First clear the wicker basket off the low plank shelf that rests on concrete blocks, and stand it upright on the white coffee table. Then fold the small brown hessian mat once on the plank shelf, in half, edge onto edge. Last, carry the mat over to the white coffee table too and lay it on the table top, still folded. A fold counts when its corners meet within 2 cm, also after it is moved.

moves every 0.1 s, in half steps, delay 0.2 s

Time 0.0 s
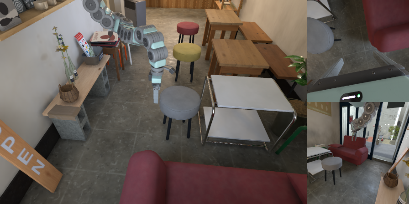C541 R506665452500600500489500401110e478598498

hold
R500496500
R500484500e500484500
R500468500e500468500
R500456500e500456500
R500446500e500452500
R500450500e500454500
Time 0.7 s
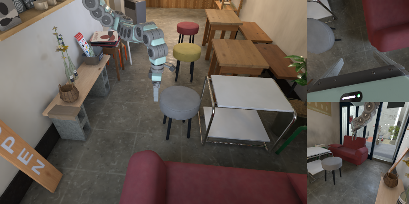C541 R506660452500600500489500401110e478595498

R500458500e500458500
R500460500e500458500
R500456500e500456500
R500456500e500458500
R500458500e500460500
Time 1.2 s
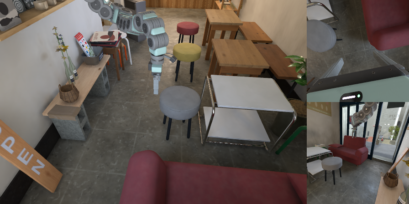C541 R506648452500600500489500401110e478583498

R500460500e500460500
R500468500e500464500
R500480500e500474500
hold
R500500500
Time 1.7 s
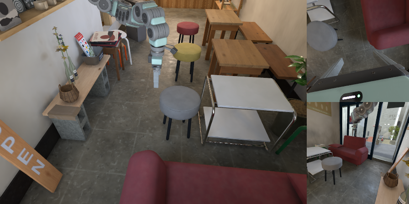C541 R506638452500600500489500401110e478572498

hold
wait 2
R500500500
R498506498
R495518492498502502500
R491532487496506504500
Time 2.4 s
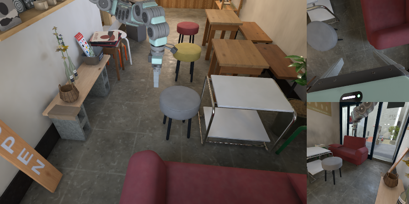C541 R506638452500600500489500401110e478571498

R489544483492506505500
R482558477490508505500e501530508
R474570472488508507500e501536508
R468580466487510509500e501542508
R455588463485510511500e495550508
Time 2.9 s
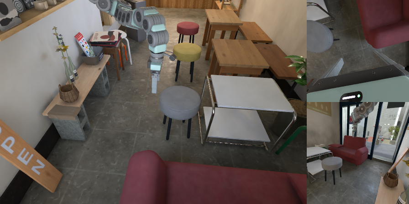C541 R503647449496600496485496401110e478576498

R443596460481510511500e493554513
R431600456477508514500e487562517
R417606457475506516500e485568517
R405604456473504518500e481572517
R393600457473502520500e475570520
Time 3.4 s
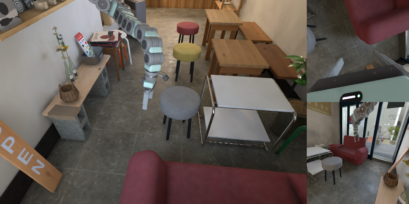C541 R491671439485597483478480405110e477589500

R381596456471498520500e471570520
R373588458471494520500e465570522
R367578461471490520500e459570523
R361570465473486520500e453566521
R364558471475482520500e451562521
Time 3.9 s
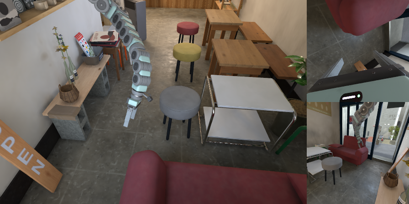C541 R462697428469587462483456412110e470608503

R362550477477480520500e447562520
R365542485481478517500
R369536491487474515500
R373526494491474513500
R380522502493476513500
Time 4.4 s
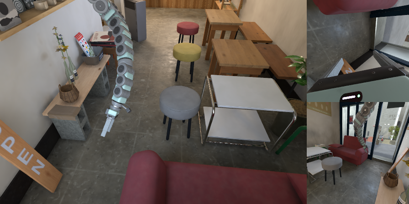C541 R426713421462571441505438422110e456625508

R386516510497476510500
R393512517501478508500
R399508521502480506500e436524508
R409504522504482506500e441522512
R416502528506486504500
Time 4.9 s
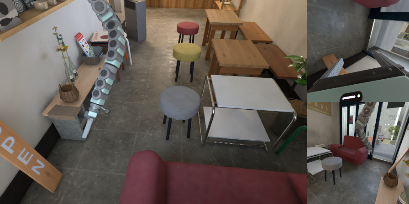C541 R395719422469565431528436428110e439635510

R427498525506488502500
R433498524506490502500
R445498524506492502500
R453496521506494502500
R465494516506496502500e478502503
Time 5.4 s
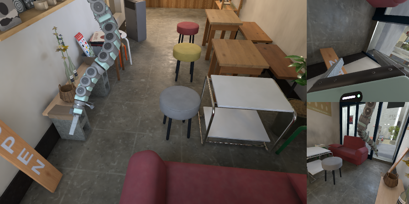C541 R374719429476567430539441430110e425638512

R475496510e482506503
R486498507502498500500
hold
R500500500
R500500500
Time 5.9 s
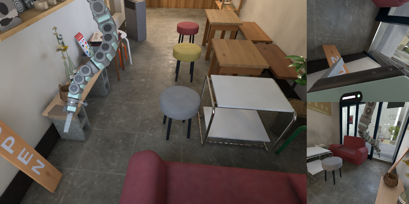C541 R366718433478570432542444429110e420639513

hold
hold
R495498514502500500460
R488494533506502500460
R476488560512504499460
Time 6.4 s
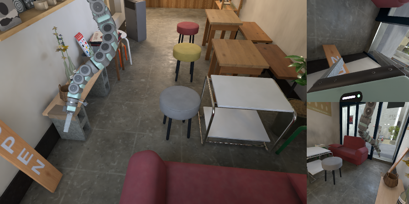C541 R365718433478570432542444429110e420639513

R471486580516504499460e509486519
R464486599518506499460e509500538
R461482605520506499460e502496534
R461482605520506499500e496496530
R461482603522506499500e492500531
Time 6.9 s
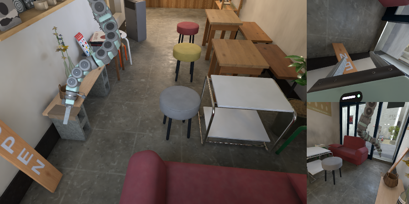C541 R360715450477577440540451422081e422636517

R461482607522506499500
R457478605520506499500
R459480605522506499500
R461482607522506499500e479490509
R461484607522506499500e472494508
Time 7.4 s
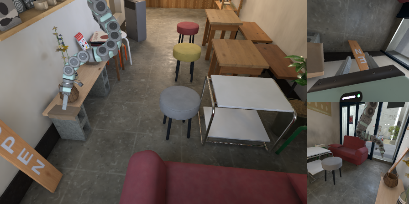C541 R349709477476586455535465413050e420635525

R461488609522506497500
R459490611522506497500
R461494611522506499500
R463500611522506499500
R463504611522506499500
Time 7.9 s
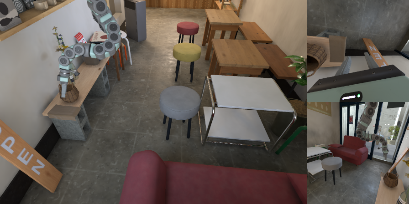C541 R340706506476593473529481406050e413635530

R461506611522506499500
R465510611520506497500
R467514610520506497500
R465518611520504499500e460518525
R469522608520504499500
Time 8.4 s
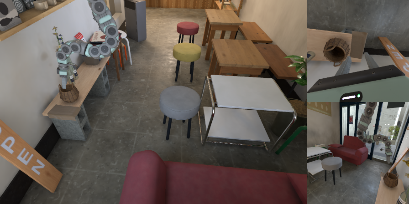C541 R330707535476597492524498403050e402640537

R471526606520506499500
R473528602520506499500
R474524592516504499500
R481516569512504499500
R487512547510502499500
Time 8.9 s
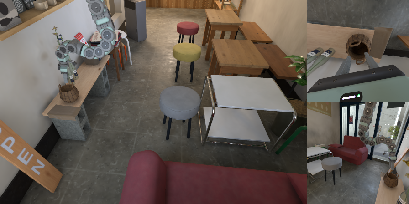C541 R322713563478597510520514403050e392646545

R495506522
hold
hold
hold
hold
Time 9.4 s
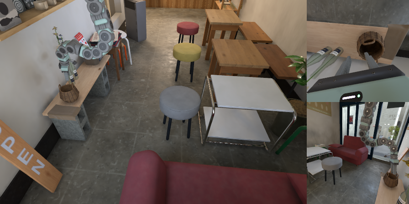C541 R319716574479596516519520404050e388648550

hold
R496516500500502500500
R492534503
R486558507
R485574509
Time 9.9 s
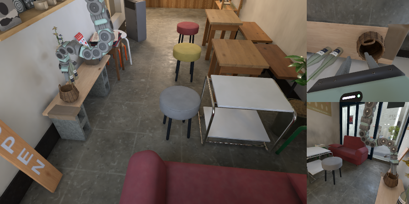C541 R319718574479596517518520404050e388648550

R487576509
R489568509
R489554509
R490540507
R496522504
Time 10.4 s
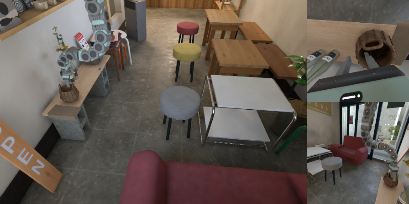C541 R315736576479596517518520404050e384654552

hold
R502500500
R500500498500500500460
R500500500500500500460
R500500500500500500460
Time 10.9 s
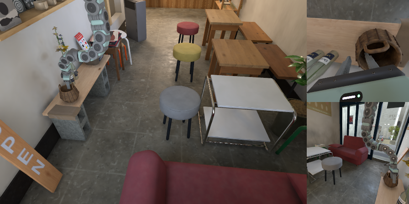C541 R314740577479596517518521404050e382655554

hold
R500500500500500500460
R500500500500500500463
hold
hold
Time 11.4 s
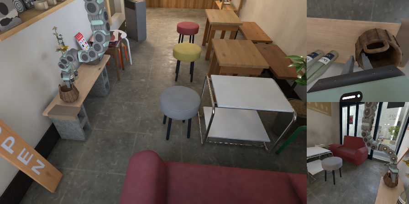C541 R314740577479596517518521404024e382655554

hold
hold
hold
hold
R500486500
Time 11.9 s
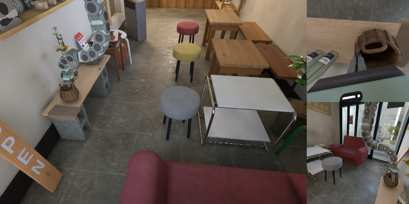C541 R314740577479596517518521404005e382655554

R500470500
R500448500
R502430498
R506414500e507472487
R508406499500500500500
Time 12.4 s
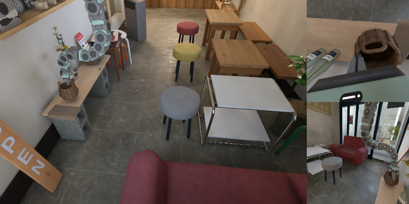C541 R314732577479596516518520404005e383654553

R512404499
R518406499
R520414499e502472494
R516424499e495468478
R510442497e490470471
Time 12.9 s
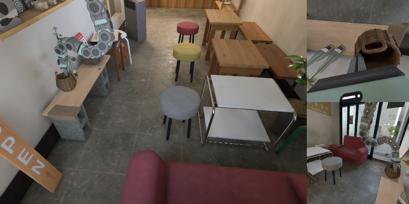C541 R318707577478596516518520404004e386646552

R506460500e490478473
R502480500e493488482
hold
hold
hold
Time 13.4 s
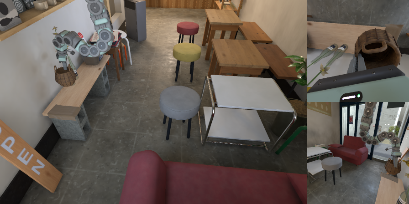C541 R320696577478596517518521404004e385640546

hold
B498500502
B493500508
B485500516
R504500498498500500500 B477500525
B469500533
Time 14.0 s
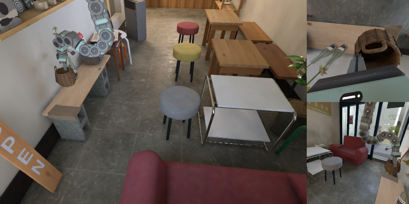C541 R322696575478596516520521404004e386640545

B462500541
B455499548
R502500500 B449499554
B444498559
B440498564
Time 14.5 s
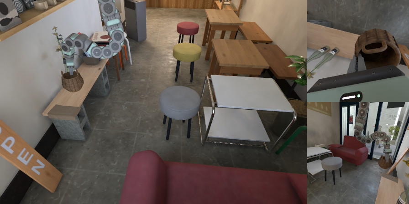C541 R341696556476596512534520408004e407640538

B437497568
B434497572
B431497574
B430497575
B431497575
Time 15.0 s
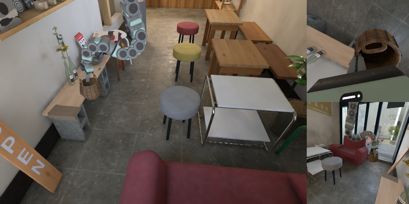C541 R381696532474596506556520420004e448640532

B432497574
B433497572
B435497569
B439498565
B444498561
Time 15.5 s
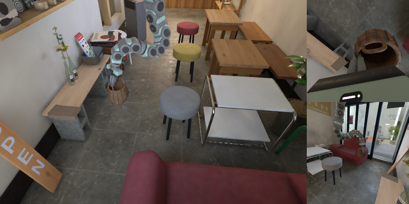C541 R430696519473596498577520439004e494640537

B449498555
B454499549
B461500542
B468500535
B475500527
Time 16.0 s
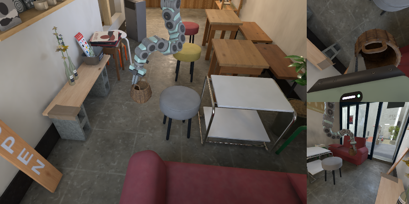C541 R468696518474596493588520457004e529640551

B483500519
B491500510
hold
hold
hold
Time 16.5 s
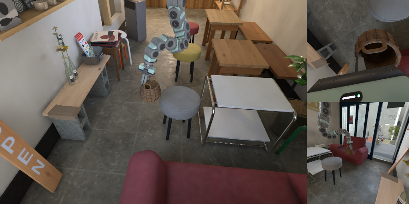C541 R482696520475596490591520464004e542640558

hold
hold
B499501502
B497505507
B493512516
B489519526
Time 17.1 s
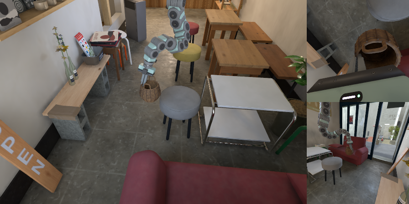C541 R482696520475596490591520464004e542640558

B485525535
B481530542
B477535549
B474540557
B471544563
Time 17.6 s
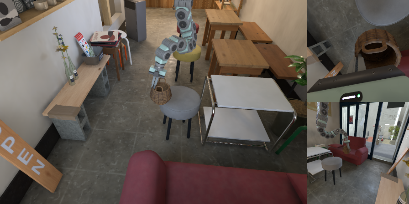C541 R504696511476596488594520474004e560640556

B468548568
B466551572
B464553576
B463554578
B463555580
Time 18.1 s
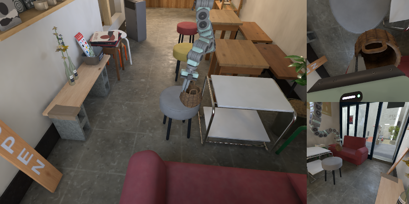C541 R560696501480596482598520498004e603640558

B463555580
B462555579
B463554577
B465552575
B467549571
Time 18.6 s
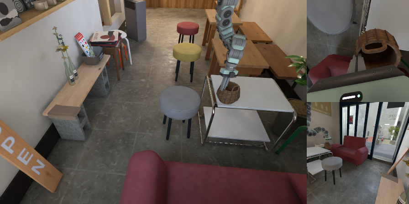C541 R629696508486596477594520527004e653640575

B469546566
B472542561
B476538554
B479533547
B483528539
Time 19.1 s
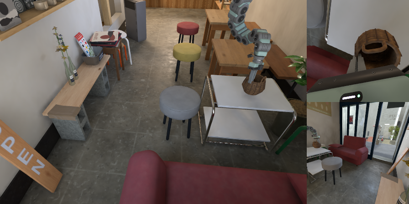C541 R686696531493596474583520551004e691640602

B486522531
B490516523
B494510514
hold
hold
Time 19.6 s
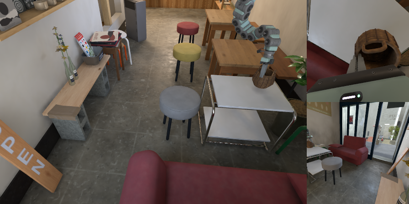C541 R712696549496596473575520562004e707640620

R498500495 B500500500
R506510487e519496493
R513520477e535494488
R514530471e540494486
R513534473e536494486
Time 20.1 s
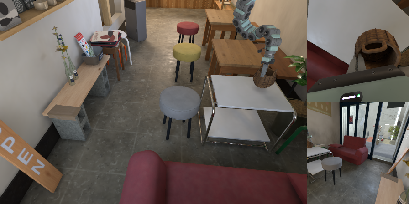C541 R714697549497596474575520563004e710640621

R509534482e522498491
R505526489
R500516496
hold
hold
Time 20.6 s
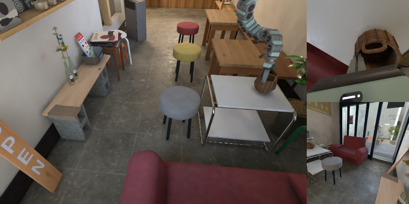C541 R717706543496596474575520563004e717639618

hold
hold
R502500501500500500540
hold
hold
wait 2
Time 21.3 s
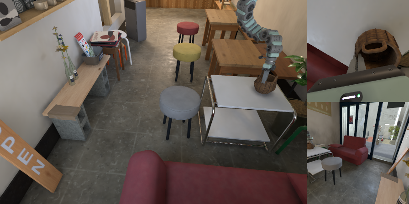C541 R717707544497596473575520563006e717640618

hold
hold
hold
R501492503
R503480508
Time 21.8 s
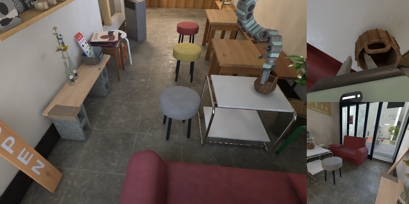C541 R717706543497596473575520563044e717640618

R504460515e512480512
R503438521e529460518
R491428509e536450504
R471438486e533452478
R458454471e525460461
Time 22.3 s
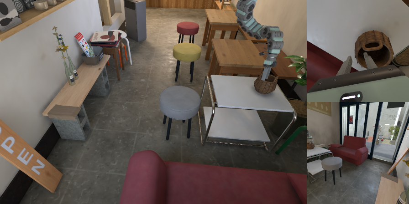C541 R717698546497596473575520563044e719635621

R463474471e520468463
R477490482e514478476
R491496491
hold
hold
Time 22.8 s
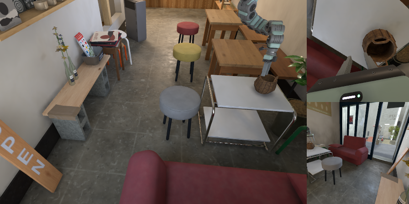C541 R710688542497596473575520563044e725625614

hold
B501499498
B504494492
R498500499 B509487482
B514480473
B518474464
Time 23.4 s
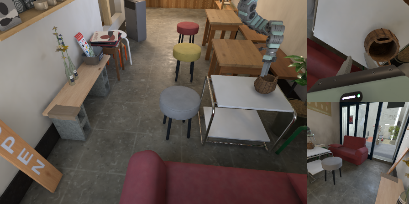C541 R707688539496596474576520562044e725625612

B521468456
B524462448
B527457441
B530453435
B532449430
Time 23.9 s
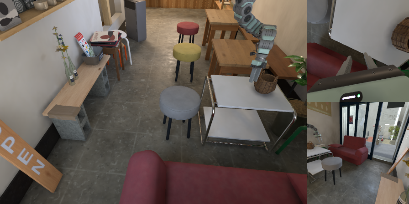C541 R675688518492596474585520549044e707625589

B534445426
B535443423
B535442421
B536441420
B536441421
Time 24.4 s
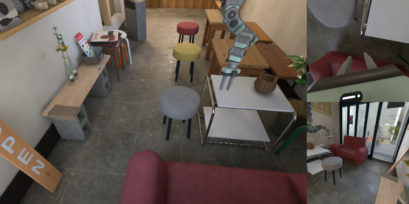C541 R614688494485596478595520523044e666625555

B535442422
B534444424
B533447427
B531450432
B529454438
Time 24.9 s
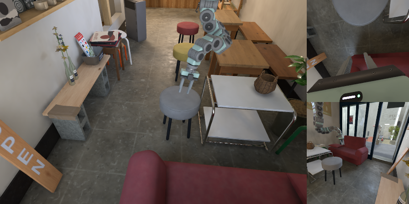C541 R545688489479596483598520494044e611625532

B526459444
B523465451
B519471459
B516477467
B512483476
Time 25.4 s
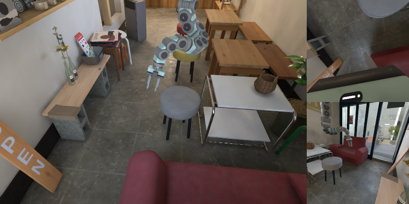C541 R494688499476596488594520473044e567625526

B507489485
B503496494
B504500495
B511502489
B519502481
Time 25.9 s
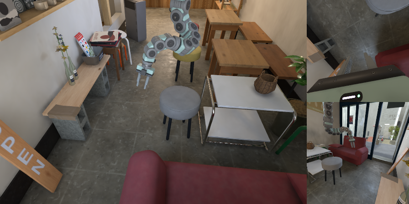C541 R480688504475596490592520466044e551625526

B527502472
B534502464
B541502457
B547502451
B553502446
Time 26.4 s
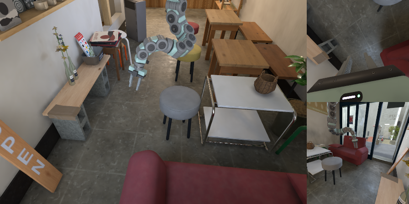C541 R464688501474596492588520457044e539625517

B558503441
B562503436
B565502432
B567502429
B569502428
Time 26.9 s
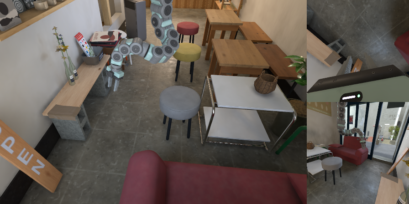C541 R426688500473596498577520439044e504625500

B570502427
B570502427
B569502428
B567502430
B564502433
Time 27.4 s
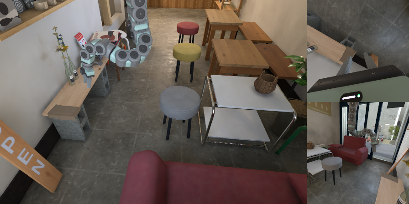C541 R380688511474596505556520420044e456625489

B560502436
B556503441
B552503446
B546503452
B539502459
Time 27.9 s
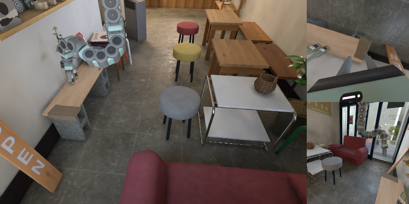C541 R344688531476596512535520409044e411625492

B532502466
B525502474
B518502482
B510501490
hold
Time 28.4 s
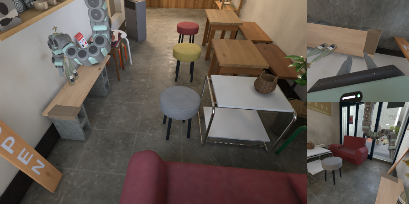C541 R327688546478596515523520405044e385625499

hold
hold
hold
hold
hold
R500502500
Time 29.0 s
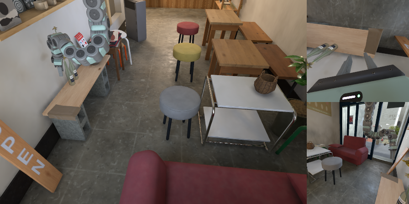C541 R326688547478596515522520404044e382625500

R500510500e500510500
R500524500e500524500
R500536500e500538500
R500548500e500544500
R500554500e502546500
R500548500e502544500
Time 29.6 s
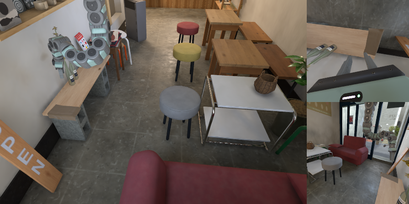C541 R326694547478596515522520404044e382630500

R500542500e502542500
R500540500e500542500
R500540500e500542500
R500540502e500542500
R498542500e500544500
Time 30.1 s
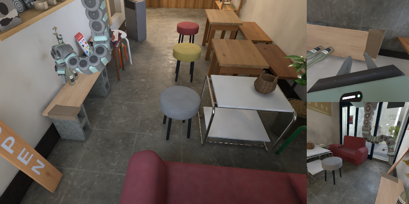C541 R326706547478596515521520404044e383641500

R500544500e500544500
R500542500e500542500
R500540500e500542500
R500536500e498542500
R500528500e498536500
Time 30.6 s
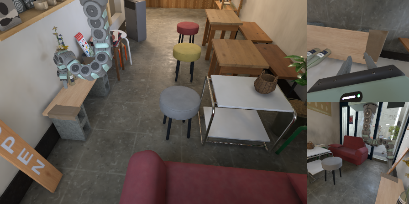C541 R326718547478596515521520404044e383653500

Re498520500
hold
hold
hold
hold
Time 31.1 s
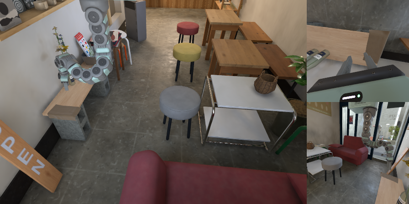C541 R325722547478596515521520404044e382660500

hold
R500504498498506500540e496492494
R498508494498512500540e492484486
R494514490496522500540e489482482
R492518488496530500540
R494520486494536500540
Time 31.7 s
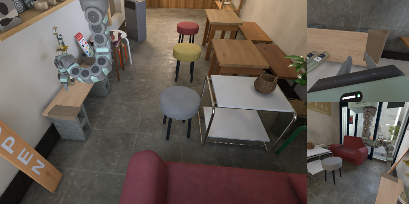C541 R325723546479597515516519403047e381658498

R493522482494538500540e492506494
R494524484494538500540e496520504
R494524486494538500500e494518504
R496524484492538500500
R493524480492538500500
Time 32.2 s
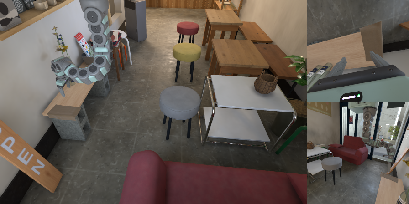C541 R323729542484597517483514402092e378658496

R493522482494538500500
R492522484494538500500e490514506
R491522482492538500500e490516510
R494522484492538500500e488504504
R493524482492538500500
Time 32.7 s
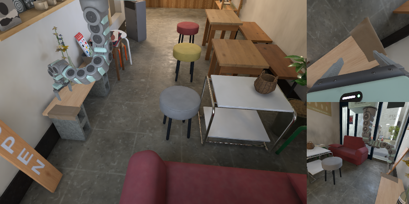C541 R321735538490598516450509414109e375660496

R493524480494538500500
R493522482494538500500
R491522482494538502500
R491522482492538502500e490512510
R494522484492538500500e490516514
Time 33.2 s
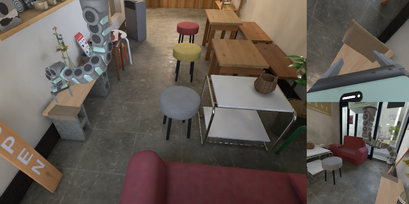C541 R320741533495599512423504436109e371661497

R492522484492538500500
R489522482494538500500
R491522480494538500500
R491520482492538500500
R491522482492538500500
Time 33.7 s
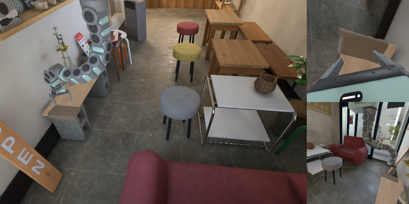C541 R317748528499600508406502466109e368663500

R491522482492538500500
R491526482494538502500
R494532484494536502500
R496544486494526500500
R496550494496514500500
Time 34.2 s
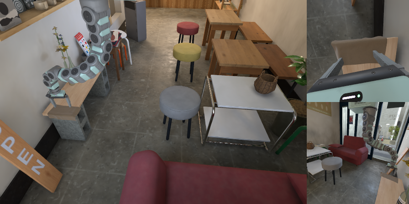C541 R315754524500600502400500501109e365665502

R498550498
R502542500
R500524498500500502500
hold
hold
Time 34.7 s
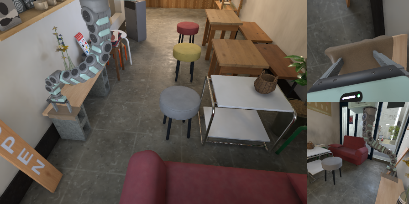C541 R314766523500600500401500510109e363670507

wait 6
R502506502
R502506512
R503506528
R504504550
R504504562
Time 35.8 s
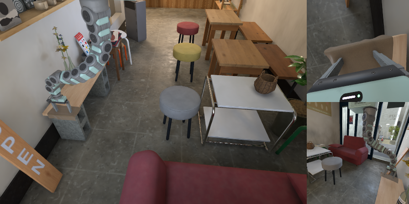C541 R314766523500600500401500511109e363671508

R502506564
R502506558
R504506552
R505506538500498500500
R505506520
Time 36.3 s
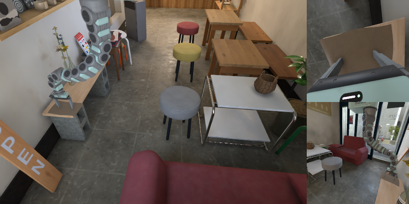C541 R314766536500600500401500511109e361672516

hold
hold
R502500500500500500483
R504492500500500506500
R510484500502500512500
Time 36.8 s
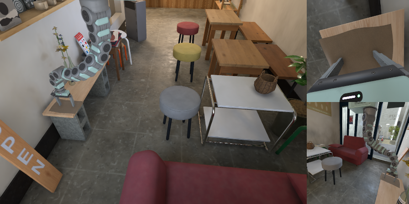C541 R314766541500600500401500511109e361673519

R520474495505500522500
R528470495505500528500
R544480495505500534500
R556492492505500536500
R564500492507500538460
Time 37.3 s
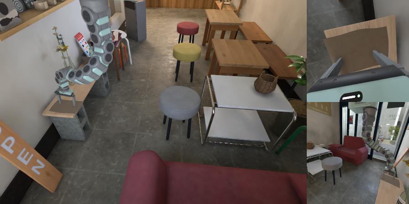C541 R318760540482598501402482511109e371672509

R564500492507500538460
R564500494507500538460
R564500492507500538460
R560498492507500536463
R556496490505500534500e642536502
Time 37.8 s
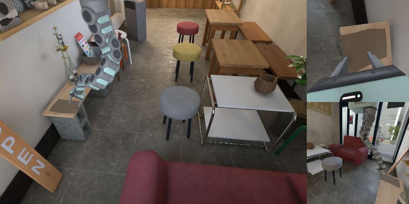C541 R334759538451587505414450509065e402674497

R544498489505500534500e645536524
R536502487503500536500e648538556
R528508495503500532500
R518512501503502522500
R502512502502502516500
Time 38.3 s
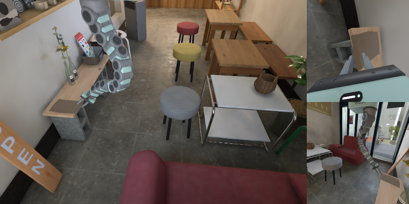C541 R347759535426567507433426507032e439684501

R496512496500500514500
R498514500502500514500
R496516502502502512500
R492516496502502512500
R490514494502502514500
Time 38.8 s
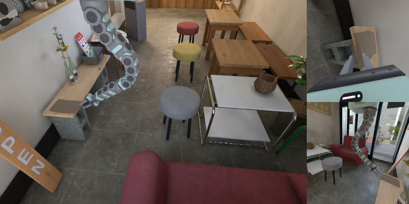C541 R349763536418556509444417506032e454689524

R494514496502500514500
R494512496502500514500
R492514492500500514500
R492508490500500510500
R496504492500500504500
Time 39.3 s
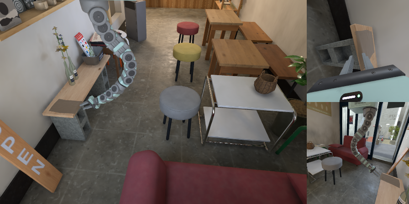C541 R347767537411545510455411504032e451694542

hold
hold
hold
R500500500
hold
R498500500
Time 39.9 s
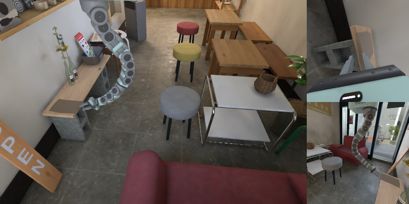C541 R346767536410542510458409504032e448696543

R484500500
R472502501
R464500501
R468498501
R480494499
R492490500
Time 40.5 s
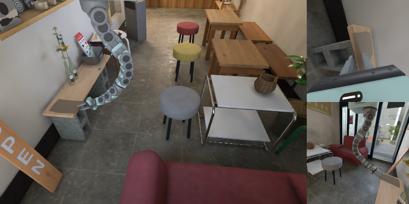C541 R340767537410542510458409504032e445697543

R498484500
R500480500
R504478500
R508480500
R502486500500500502500
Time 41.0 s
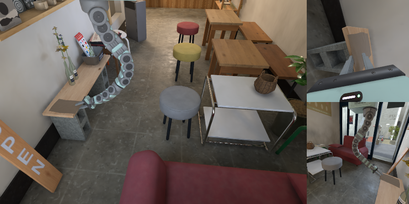C541 R338763536410542510458409504032e445696541

R492492502
hold
R496500500
R502502500500500500468
R500500500
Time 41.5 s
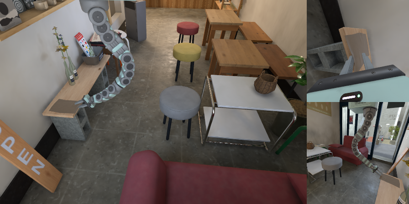C541 R338761537410542510458409504032e446695541

R498500500
hold
hold
hold
hold
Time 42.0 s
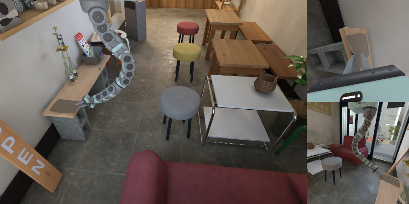C541 R338761537410542510458409504016e446695541

hold
hold
R500502500
R502504500
R504508500
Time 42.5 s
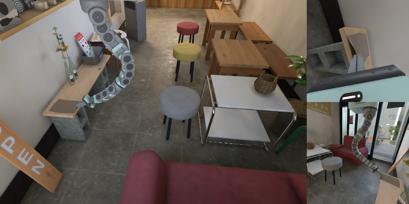C541 R338761537410542510458409504002e446695541

R504508500
R502506498
R502504498
hold
hold
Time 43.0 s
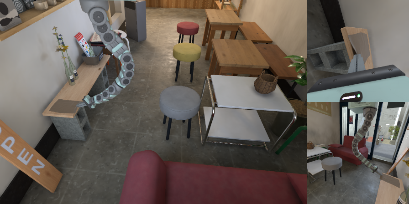C541 R338763537410542510459409504002e446696541

hold
R500500502500500492500
R498500502498500488500
R500498500498500486500
R500500500498500486500
R500496498498498488500
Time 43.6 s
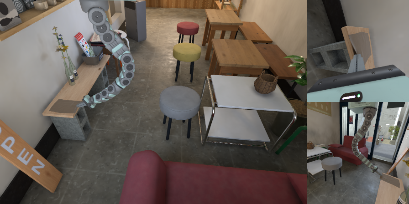C541 R339763537412546510455411505002e446695538

R498494494498498490500
R498494498498498490500
R496496498498498488500
R494492502498498486500
R492492502497498482500
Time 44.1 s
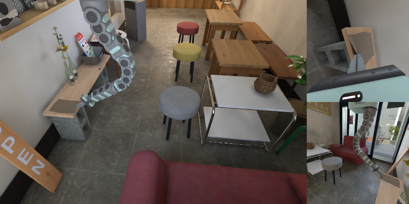C541 R339762536417555510445416506002e446692521

R496496502497498478500
R496496504497498476500
R496494502495498468500e400456451
R494492504495500462500e387444463
R490492506495500460500
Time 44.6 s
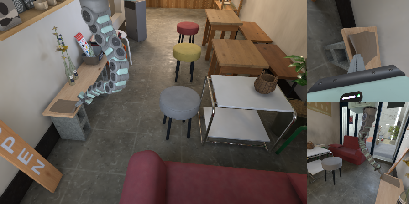C541 R337760536427568508432427507002e430686499

R490496502495500458500
R488494500495500458500e390446505
R482490503495498460500e417472523
R484490502495498460500e431494532
R482490505497500460500e425500534
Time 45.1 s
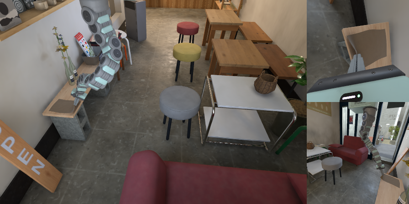C541 R335758537455589505412454510002e400671494

R476490503497500460500
R472494503495500460500
R468498505495500460500e392494551
R464498507495500460500e388490559
R460498505495500462500
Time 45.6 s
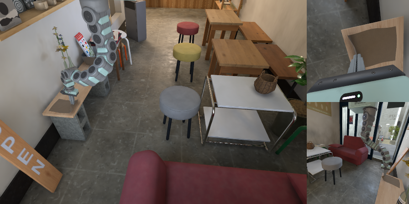C541 R329756537488599501401488510002e380669503

R458500509495500468500
R442508514
R428516512498500504500
R428520508499500520500
R436522504501500530500
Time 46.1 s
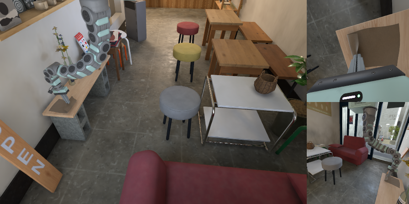C541 R318757540518598499402518511002e353667520

R440520504501500534500
R438518504503500534500
R432516506503500532500
R430514504503498528500
R438508506503498522500
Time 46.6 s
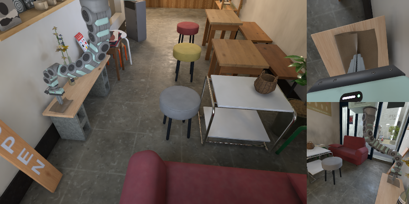C541 R301762542496600501401496511002e353669524

R452506503500500516500
R476506497498500510500
hold
hold
hold
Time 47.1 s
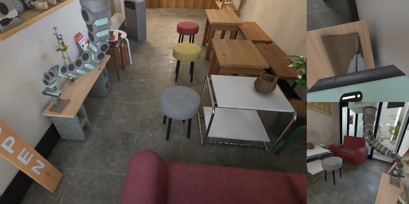C541 R288764544481598502402481510002e352671528

hold
R500500500500500500534
hold
hold
hold
hold
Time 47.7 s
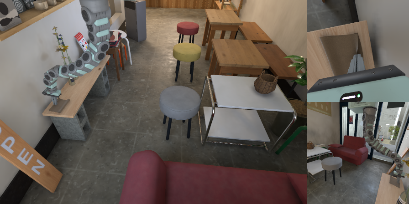C541 R288764544480598502403480511003e352671527

hold
hold
hold
R500496500
R498484500
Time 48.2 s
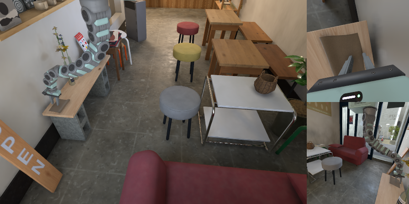C541 R288764544480598502403480511036e352671527

R500472500
R506462496500500494500
R516462492500500488524
R528480491499500478500
R540506491499500474500
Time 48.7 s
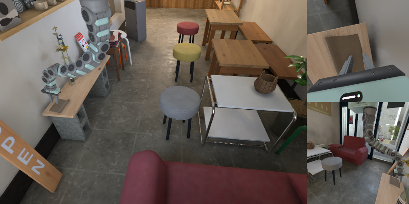C541 R290758543483598501402482511036e352669525

R538526493497500476500
R528536495498500486500
R516534500
R508528498500500498500
R502516498
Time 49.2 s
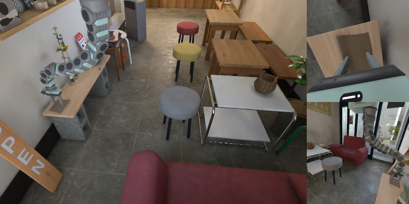C541 R298762541499600500401499511060e348668528

hold
R502500500
hold
hold
hold
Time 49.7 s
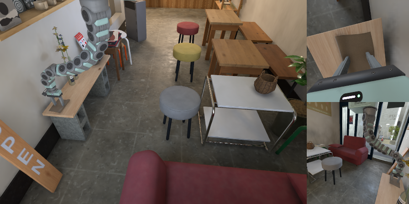C541 R298764541500600500401500511060e348669529

hold
R500504500
R500506500
R500506500
R500504500
R500504502
R500506500500492500500
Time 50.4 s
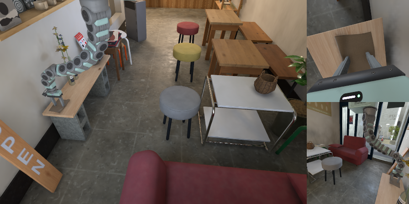C541 R298765541500600500401500511060e348669530

R500504500500468500500
R502504502500444500500
R502504502500422500500
R502504502500408500500
R502506502500402500500
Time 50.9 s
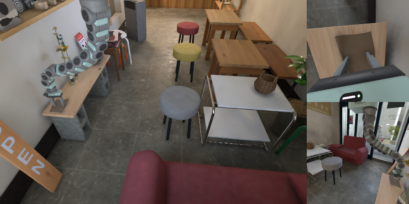C541 R298766541500600500401500490060e348669530

R502506500500400500500
R502504500500400500500
R504504500500400500500
R502504500500408500500
R502506500500422500500
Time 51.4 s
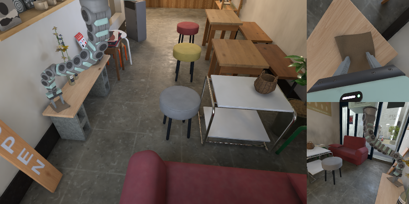C541 R298766541500600500443500418060e347669531

R510506498500448500500
R528504495500476500500
R552504492
R574506492
R586506489
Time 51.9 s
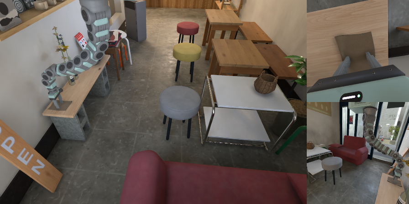C541 R300766541500600500496500400060e349669528

R592506489
R582506492
R562506494
R536506497
hold
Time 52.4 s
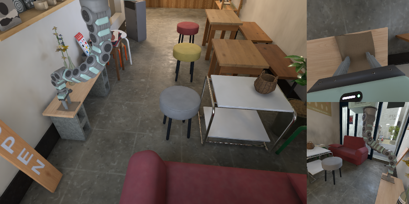C541 R320766539499600500496500400060e366673513

hold
hold
R504498500
R506488500500506498500
R508478498500512500490
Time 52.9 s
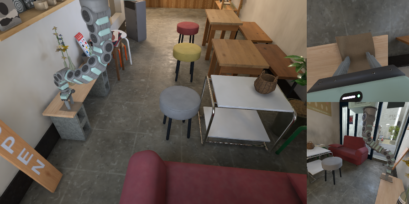C541 R324766538499600500496500400060e369673511

R510470496496520502472
R516468496492528506500
R520480497490532510500
R520494493488534514500
R522502493486534514500
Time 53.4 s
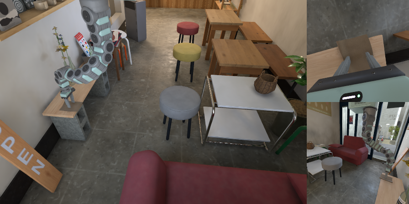C541 R326760538498600497483497402053e370669508

R522502495486534514500e538504493
R520500495486534516500e540506493
R520500495486532516500e544508491
R520500495486534516500e544510491
R520500497486534516500e540504487
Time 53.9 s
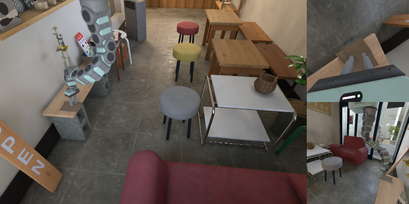C541 R332759536482598488455481413032e380669505

R518498495486532516500e536502487
R518498495486532516500e542508487
R520498497486534516500e540508485
R522500495486534514500
R520500493486532516500
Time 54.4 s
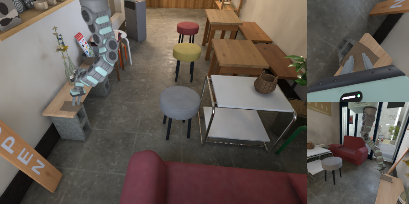C541 R337758535463592485436463433032e390670502

R518498495486532516500
R522498499486534516500
R522500501486534514500
R520500499486532514500
R520498501486532516500
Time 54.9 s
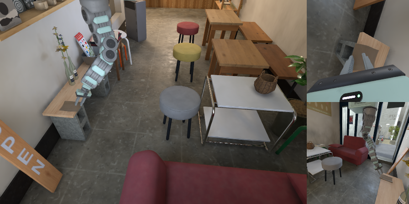C541 R343758534446583488426445461032e397671497

R520498499486534516500
R518500499486532516500e527528471
R510506500489526518500e543538475
R506512502493520520500
R496516502497516524500
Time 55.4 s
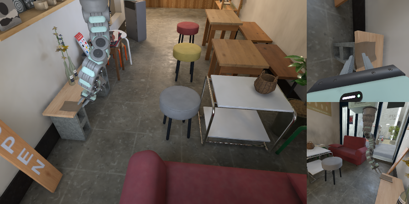C541 R347758534431573497428431491032e400675490

R492522502499512528500
R494528504499510530500
R494530506501510530500
R492524506503508524500
R494518502500506516500
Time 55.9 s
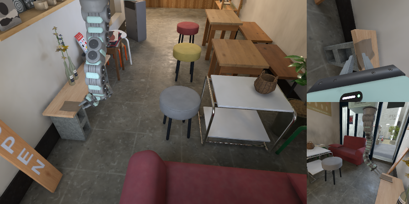C541 R347763534417555504445417503032e415687490

R496508504500504510500
R498502502
hold
hold
hold
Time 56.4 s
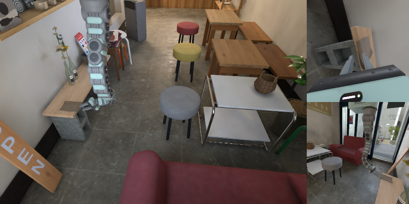C541 R346768535410542510458409504032e418693494

R486498500
R472498501
R466498503
R470498503
R482494503
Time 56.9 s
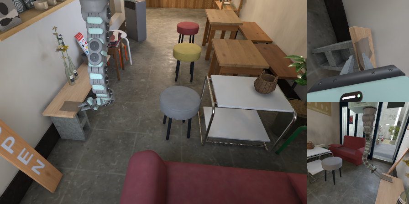C541 R342767535410543509458409504032e416693494

R490490502500502500500
R498486500
R502482498
R504480498
R504480498
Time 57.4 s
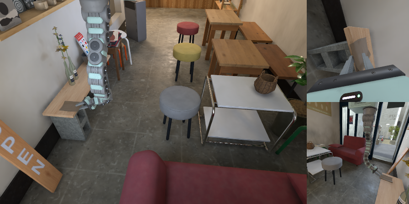C541 R339765536410543510457410505032e413692493

R498486500
R490494504
hold
hold
hold
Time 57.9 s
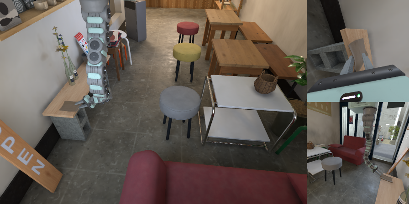C541 R338761536410543510458410505032e413690491

R500498500500500500468
R498498500
R498500500
hold
hold
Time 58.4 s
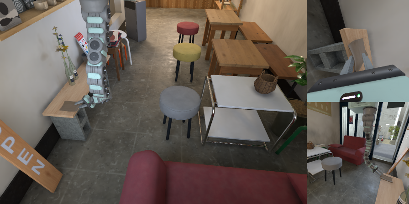C541 R338761536410543510457410505032e413690491

hold
hold
hold
hold
hold
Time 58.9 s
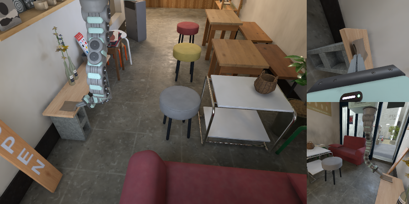C541 R338761536410543510458410505002e413690491

R500502500
R502504500
R504508500
R504510500
R504508500
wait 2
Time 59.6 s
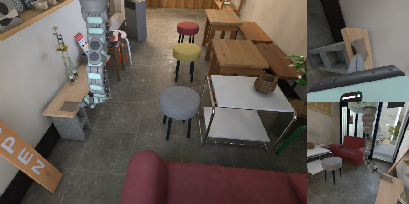C541 R339763536410543510458410504002e413690492

hold
hold
R494490498500498494500
R490480498500498488500
R482466499499500480500e449454470
R482458501497500476500e423438470
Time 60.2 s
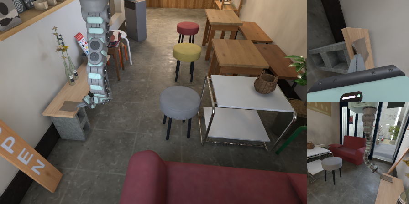C541 R339762536411544509456410505002e413690491

R486462502497498476500e422436486
R492472506499496482500e442446502
R492474504502492484500e460448513
R488474502502490486500e475450519
R488474502502490488500
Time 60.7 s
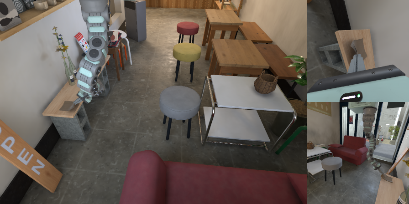C541 R335753536421561507439421505002e397675487

R488478502500488488500
R490480496500486488500
R488478496502486488500
R486474500502486486500e542502509
R482468505502484486500e542510515
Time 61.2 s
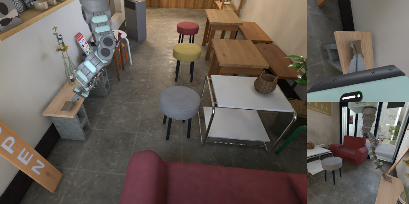C541 R332747537429570499430429497002e391663493

R480464503504482486500e521504519
R476462499503480482500e497506528
R474456499501474478500e485516542
R478454503505470476500e473518547
R482454505509468480500e461508541
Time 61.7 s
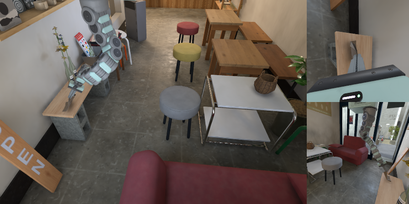C541 R328739537440580490422440485002e397663498

R486460500509466482500e451498534
R488464498509466482500e445494530
R490464502511466482500e439484522
R488462502512464484500e430472514
R490464502512464484500e426464508
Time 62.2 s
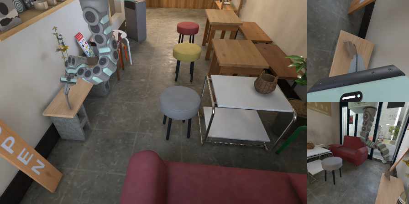C541 R323727537460590483420457458002e387664507

R490464502509464482500e420448496
R490464502509466482500e420434486
R490464498510468484500e428434486
R492470500510472486500e446448490
R496480504508480490500e464466495
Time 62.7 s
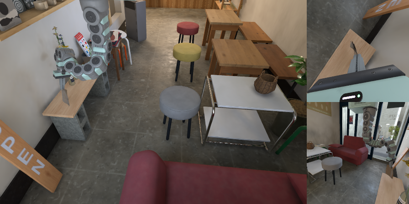C541 R320717538480596483432474431002e368652507

R498488502504488494500e482480497
hold
hold
hold
hold
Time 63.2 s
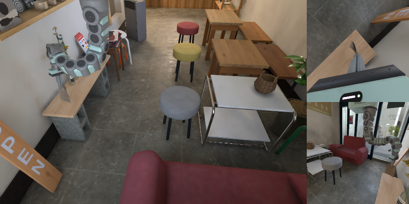C541 R319712538490598486442483420002e360644506

hold
hold
hold
hold
hold
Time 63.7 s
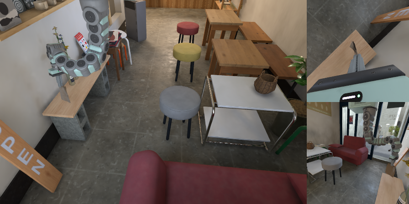C541 R319712538490598486442483420002e360644506

B499499503
B495498509
B491496518
B486493528
B481490537
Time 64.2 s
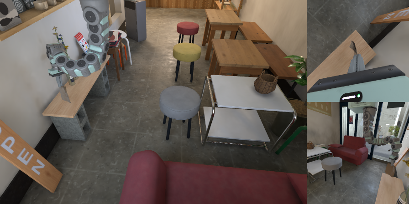C541 R319712537490598486443483420002e361644505

B477488544
B474486552
B471484559
B468483565
B466481569
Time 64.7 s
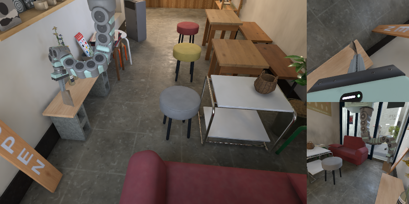C541 R331712523492598485456483412002e377644498

B464480574
B462479577
B461478579
B461478580
B461478580
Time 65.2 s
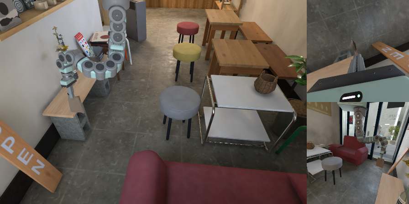C541 R356712502497599483481483403002e407644491

B461478578
B463479576
B465480573
B466481568
B468483563
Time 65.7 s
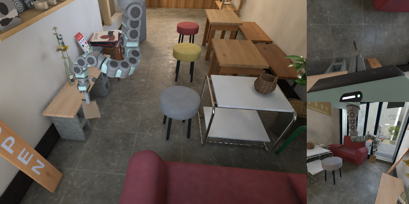C541 R390712489502599483511483402002e442644493

B472485557
B476487550
B479489542
B483491534
B487493526
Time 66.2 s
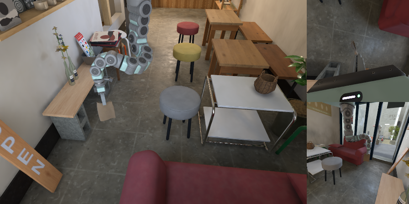C541 R418712486506598484533483407002e467644502

B492496517
B496499507
R499500498 B498501505
B495504510
B490507520
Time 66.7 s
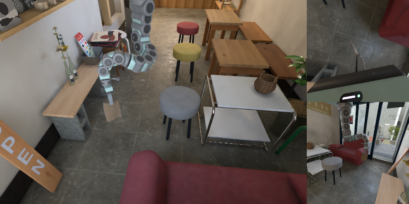C541 R428712487507598484541483411002e476644506

B485509530
B481512539
B477514547
B473516554
B470518560
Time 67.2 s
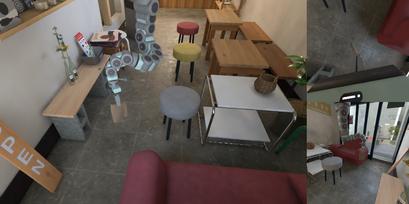C541 R444712484509598485549483415002e490644508

B467520566
B465521571
B463522575
B461523577
B460523579
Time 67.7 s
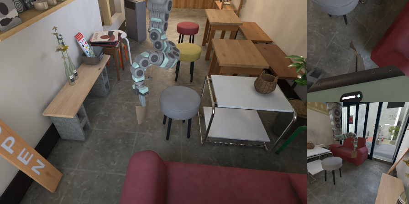C541 R489712484512598487568483429002e528644518

B460523580
B461523579
B462522578
B463521575
B465521571
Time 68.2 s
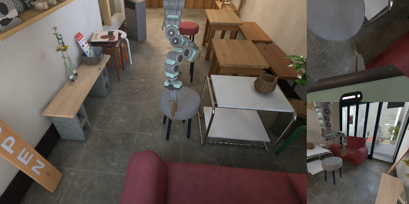C541 R544712499515599492586483452002e571644544

B467520566
B470518561
B474516554
B478514546
B481512538
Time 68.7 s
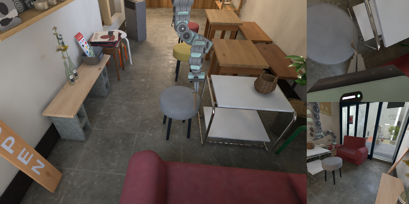C541 R587712526517599496596483477002e601644576

B485510530
B490507522
B495504512
hold
hold
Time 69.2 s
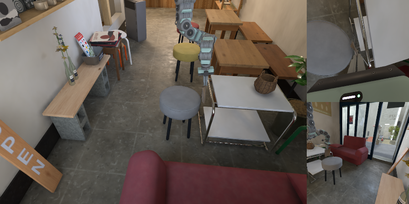C541 R605712545517598498598483490002e612644596

hold
hold
hold
hold
hold
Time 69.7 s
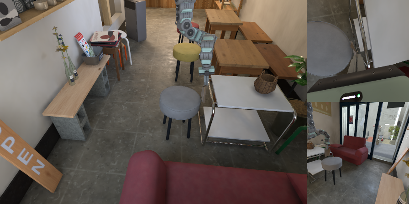C541 R606712545517598498598483491002e613644596

hold
hold
hold
hold
hold
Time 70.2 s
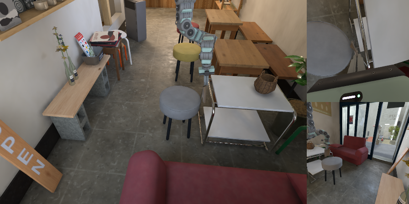C541 R606712545517598498598483491002e613644596

hold
hold
hold
hold
hold
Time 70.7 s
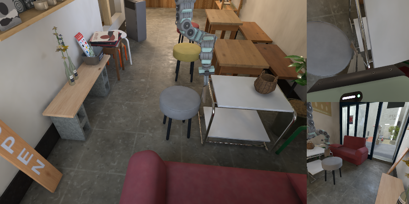C541 R606712545517598498598483491002e613644596

hold
hold
R514506499
R530516496
R552526492500502500500e509518509
R568534489e509526509
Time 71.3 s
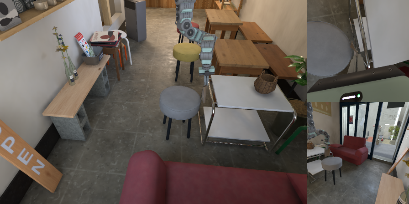C541 R607713545517598498598483491002e613644597

R577538490e509532509
R581536490e510524506
R580532492e512520502
R577526492498500499500e513518498
R574522491499502502500e516512493
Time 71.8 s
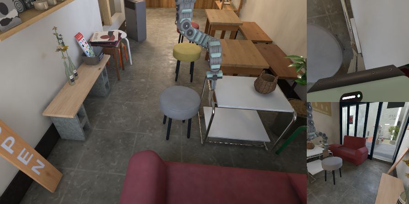C541 R624722542516599499598484490002e616650598

R573520492500500504500
R572514490500500504500
R575510489498500503500
R575508489499500506500
R576504492501500507500
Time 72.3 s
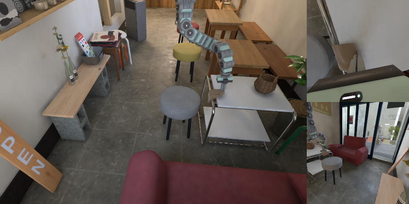C541 R643728541513599499599487489002e620652594

R575502489501500507500
R574504491499498506500
R568504492499498506500e519476433
R566502493502500505500e526474432
R558500491502500505500
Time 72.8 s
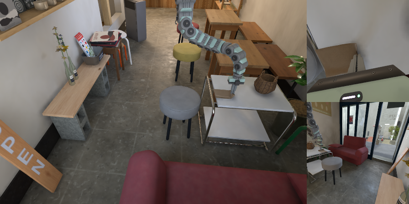C541 R663730539505600499599495490002e625648581

R549500490
R526500494501500503500
R511500501
hold
hold
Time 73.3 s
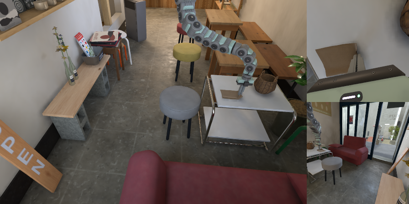C541 R676731537500600500599500490002e632640566

hold
hold
hold
R500500500500500500534
hold
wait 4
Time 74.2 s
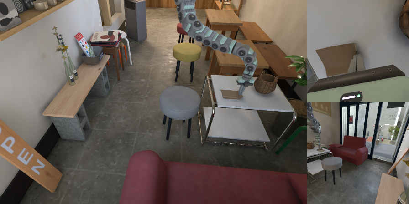C541 R676731537500600500599500490002e633639566

hold
hold
hold
R500490500
R500476500
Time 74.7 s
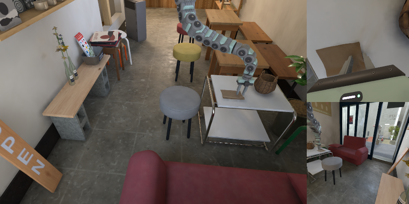C541 R676730537500600500599500490036e633639566

R497458498499500497500
R491440500497500496539
R475438504498500495500
R465440506500500491500
R456442505500500488500
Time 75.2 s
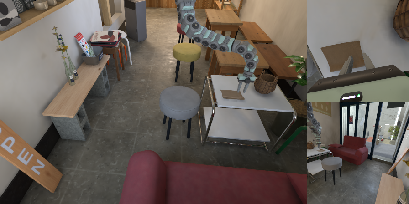C541 R675722537502600499599498490036e631638570

R451442505499500490500
R452448508500500491500
R460462505501500494500
R473476503499500497500
R490486501
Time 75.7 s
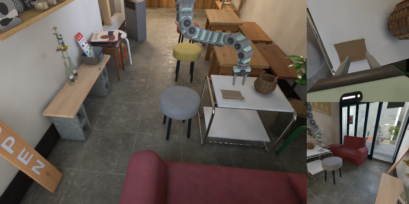C541 R665706538513599498599487489062e628636587

Re504510500
R498500499
hold
hold
hold
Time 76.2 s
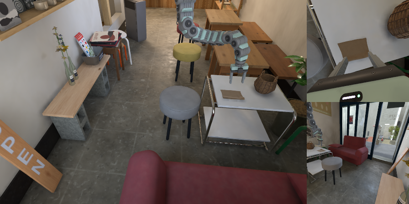C541 R661703538514599498598486489075e629636589

hold
hold
hold
hold
hold
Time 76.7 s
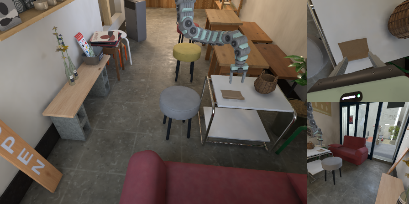C541 R661703538514599498598486489075e629636589

hold
hold
hold
hold
hold
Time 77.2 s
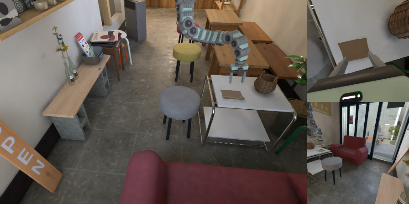C541 R661703538514599498598486489075e629636589

done
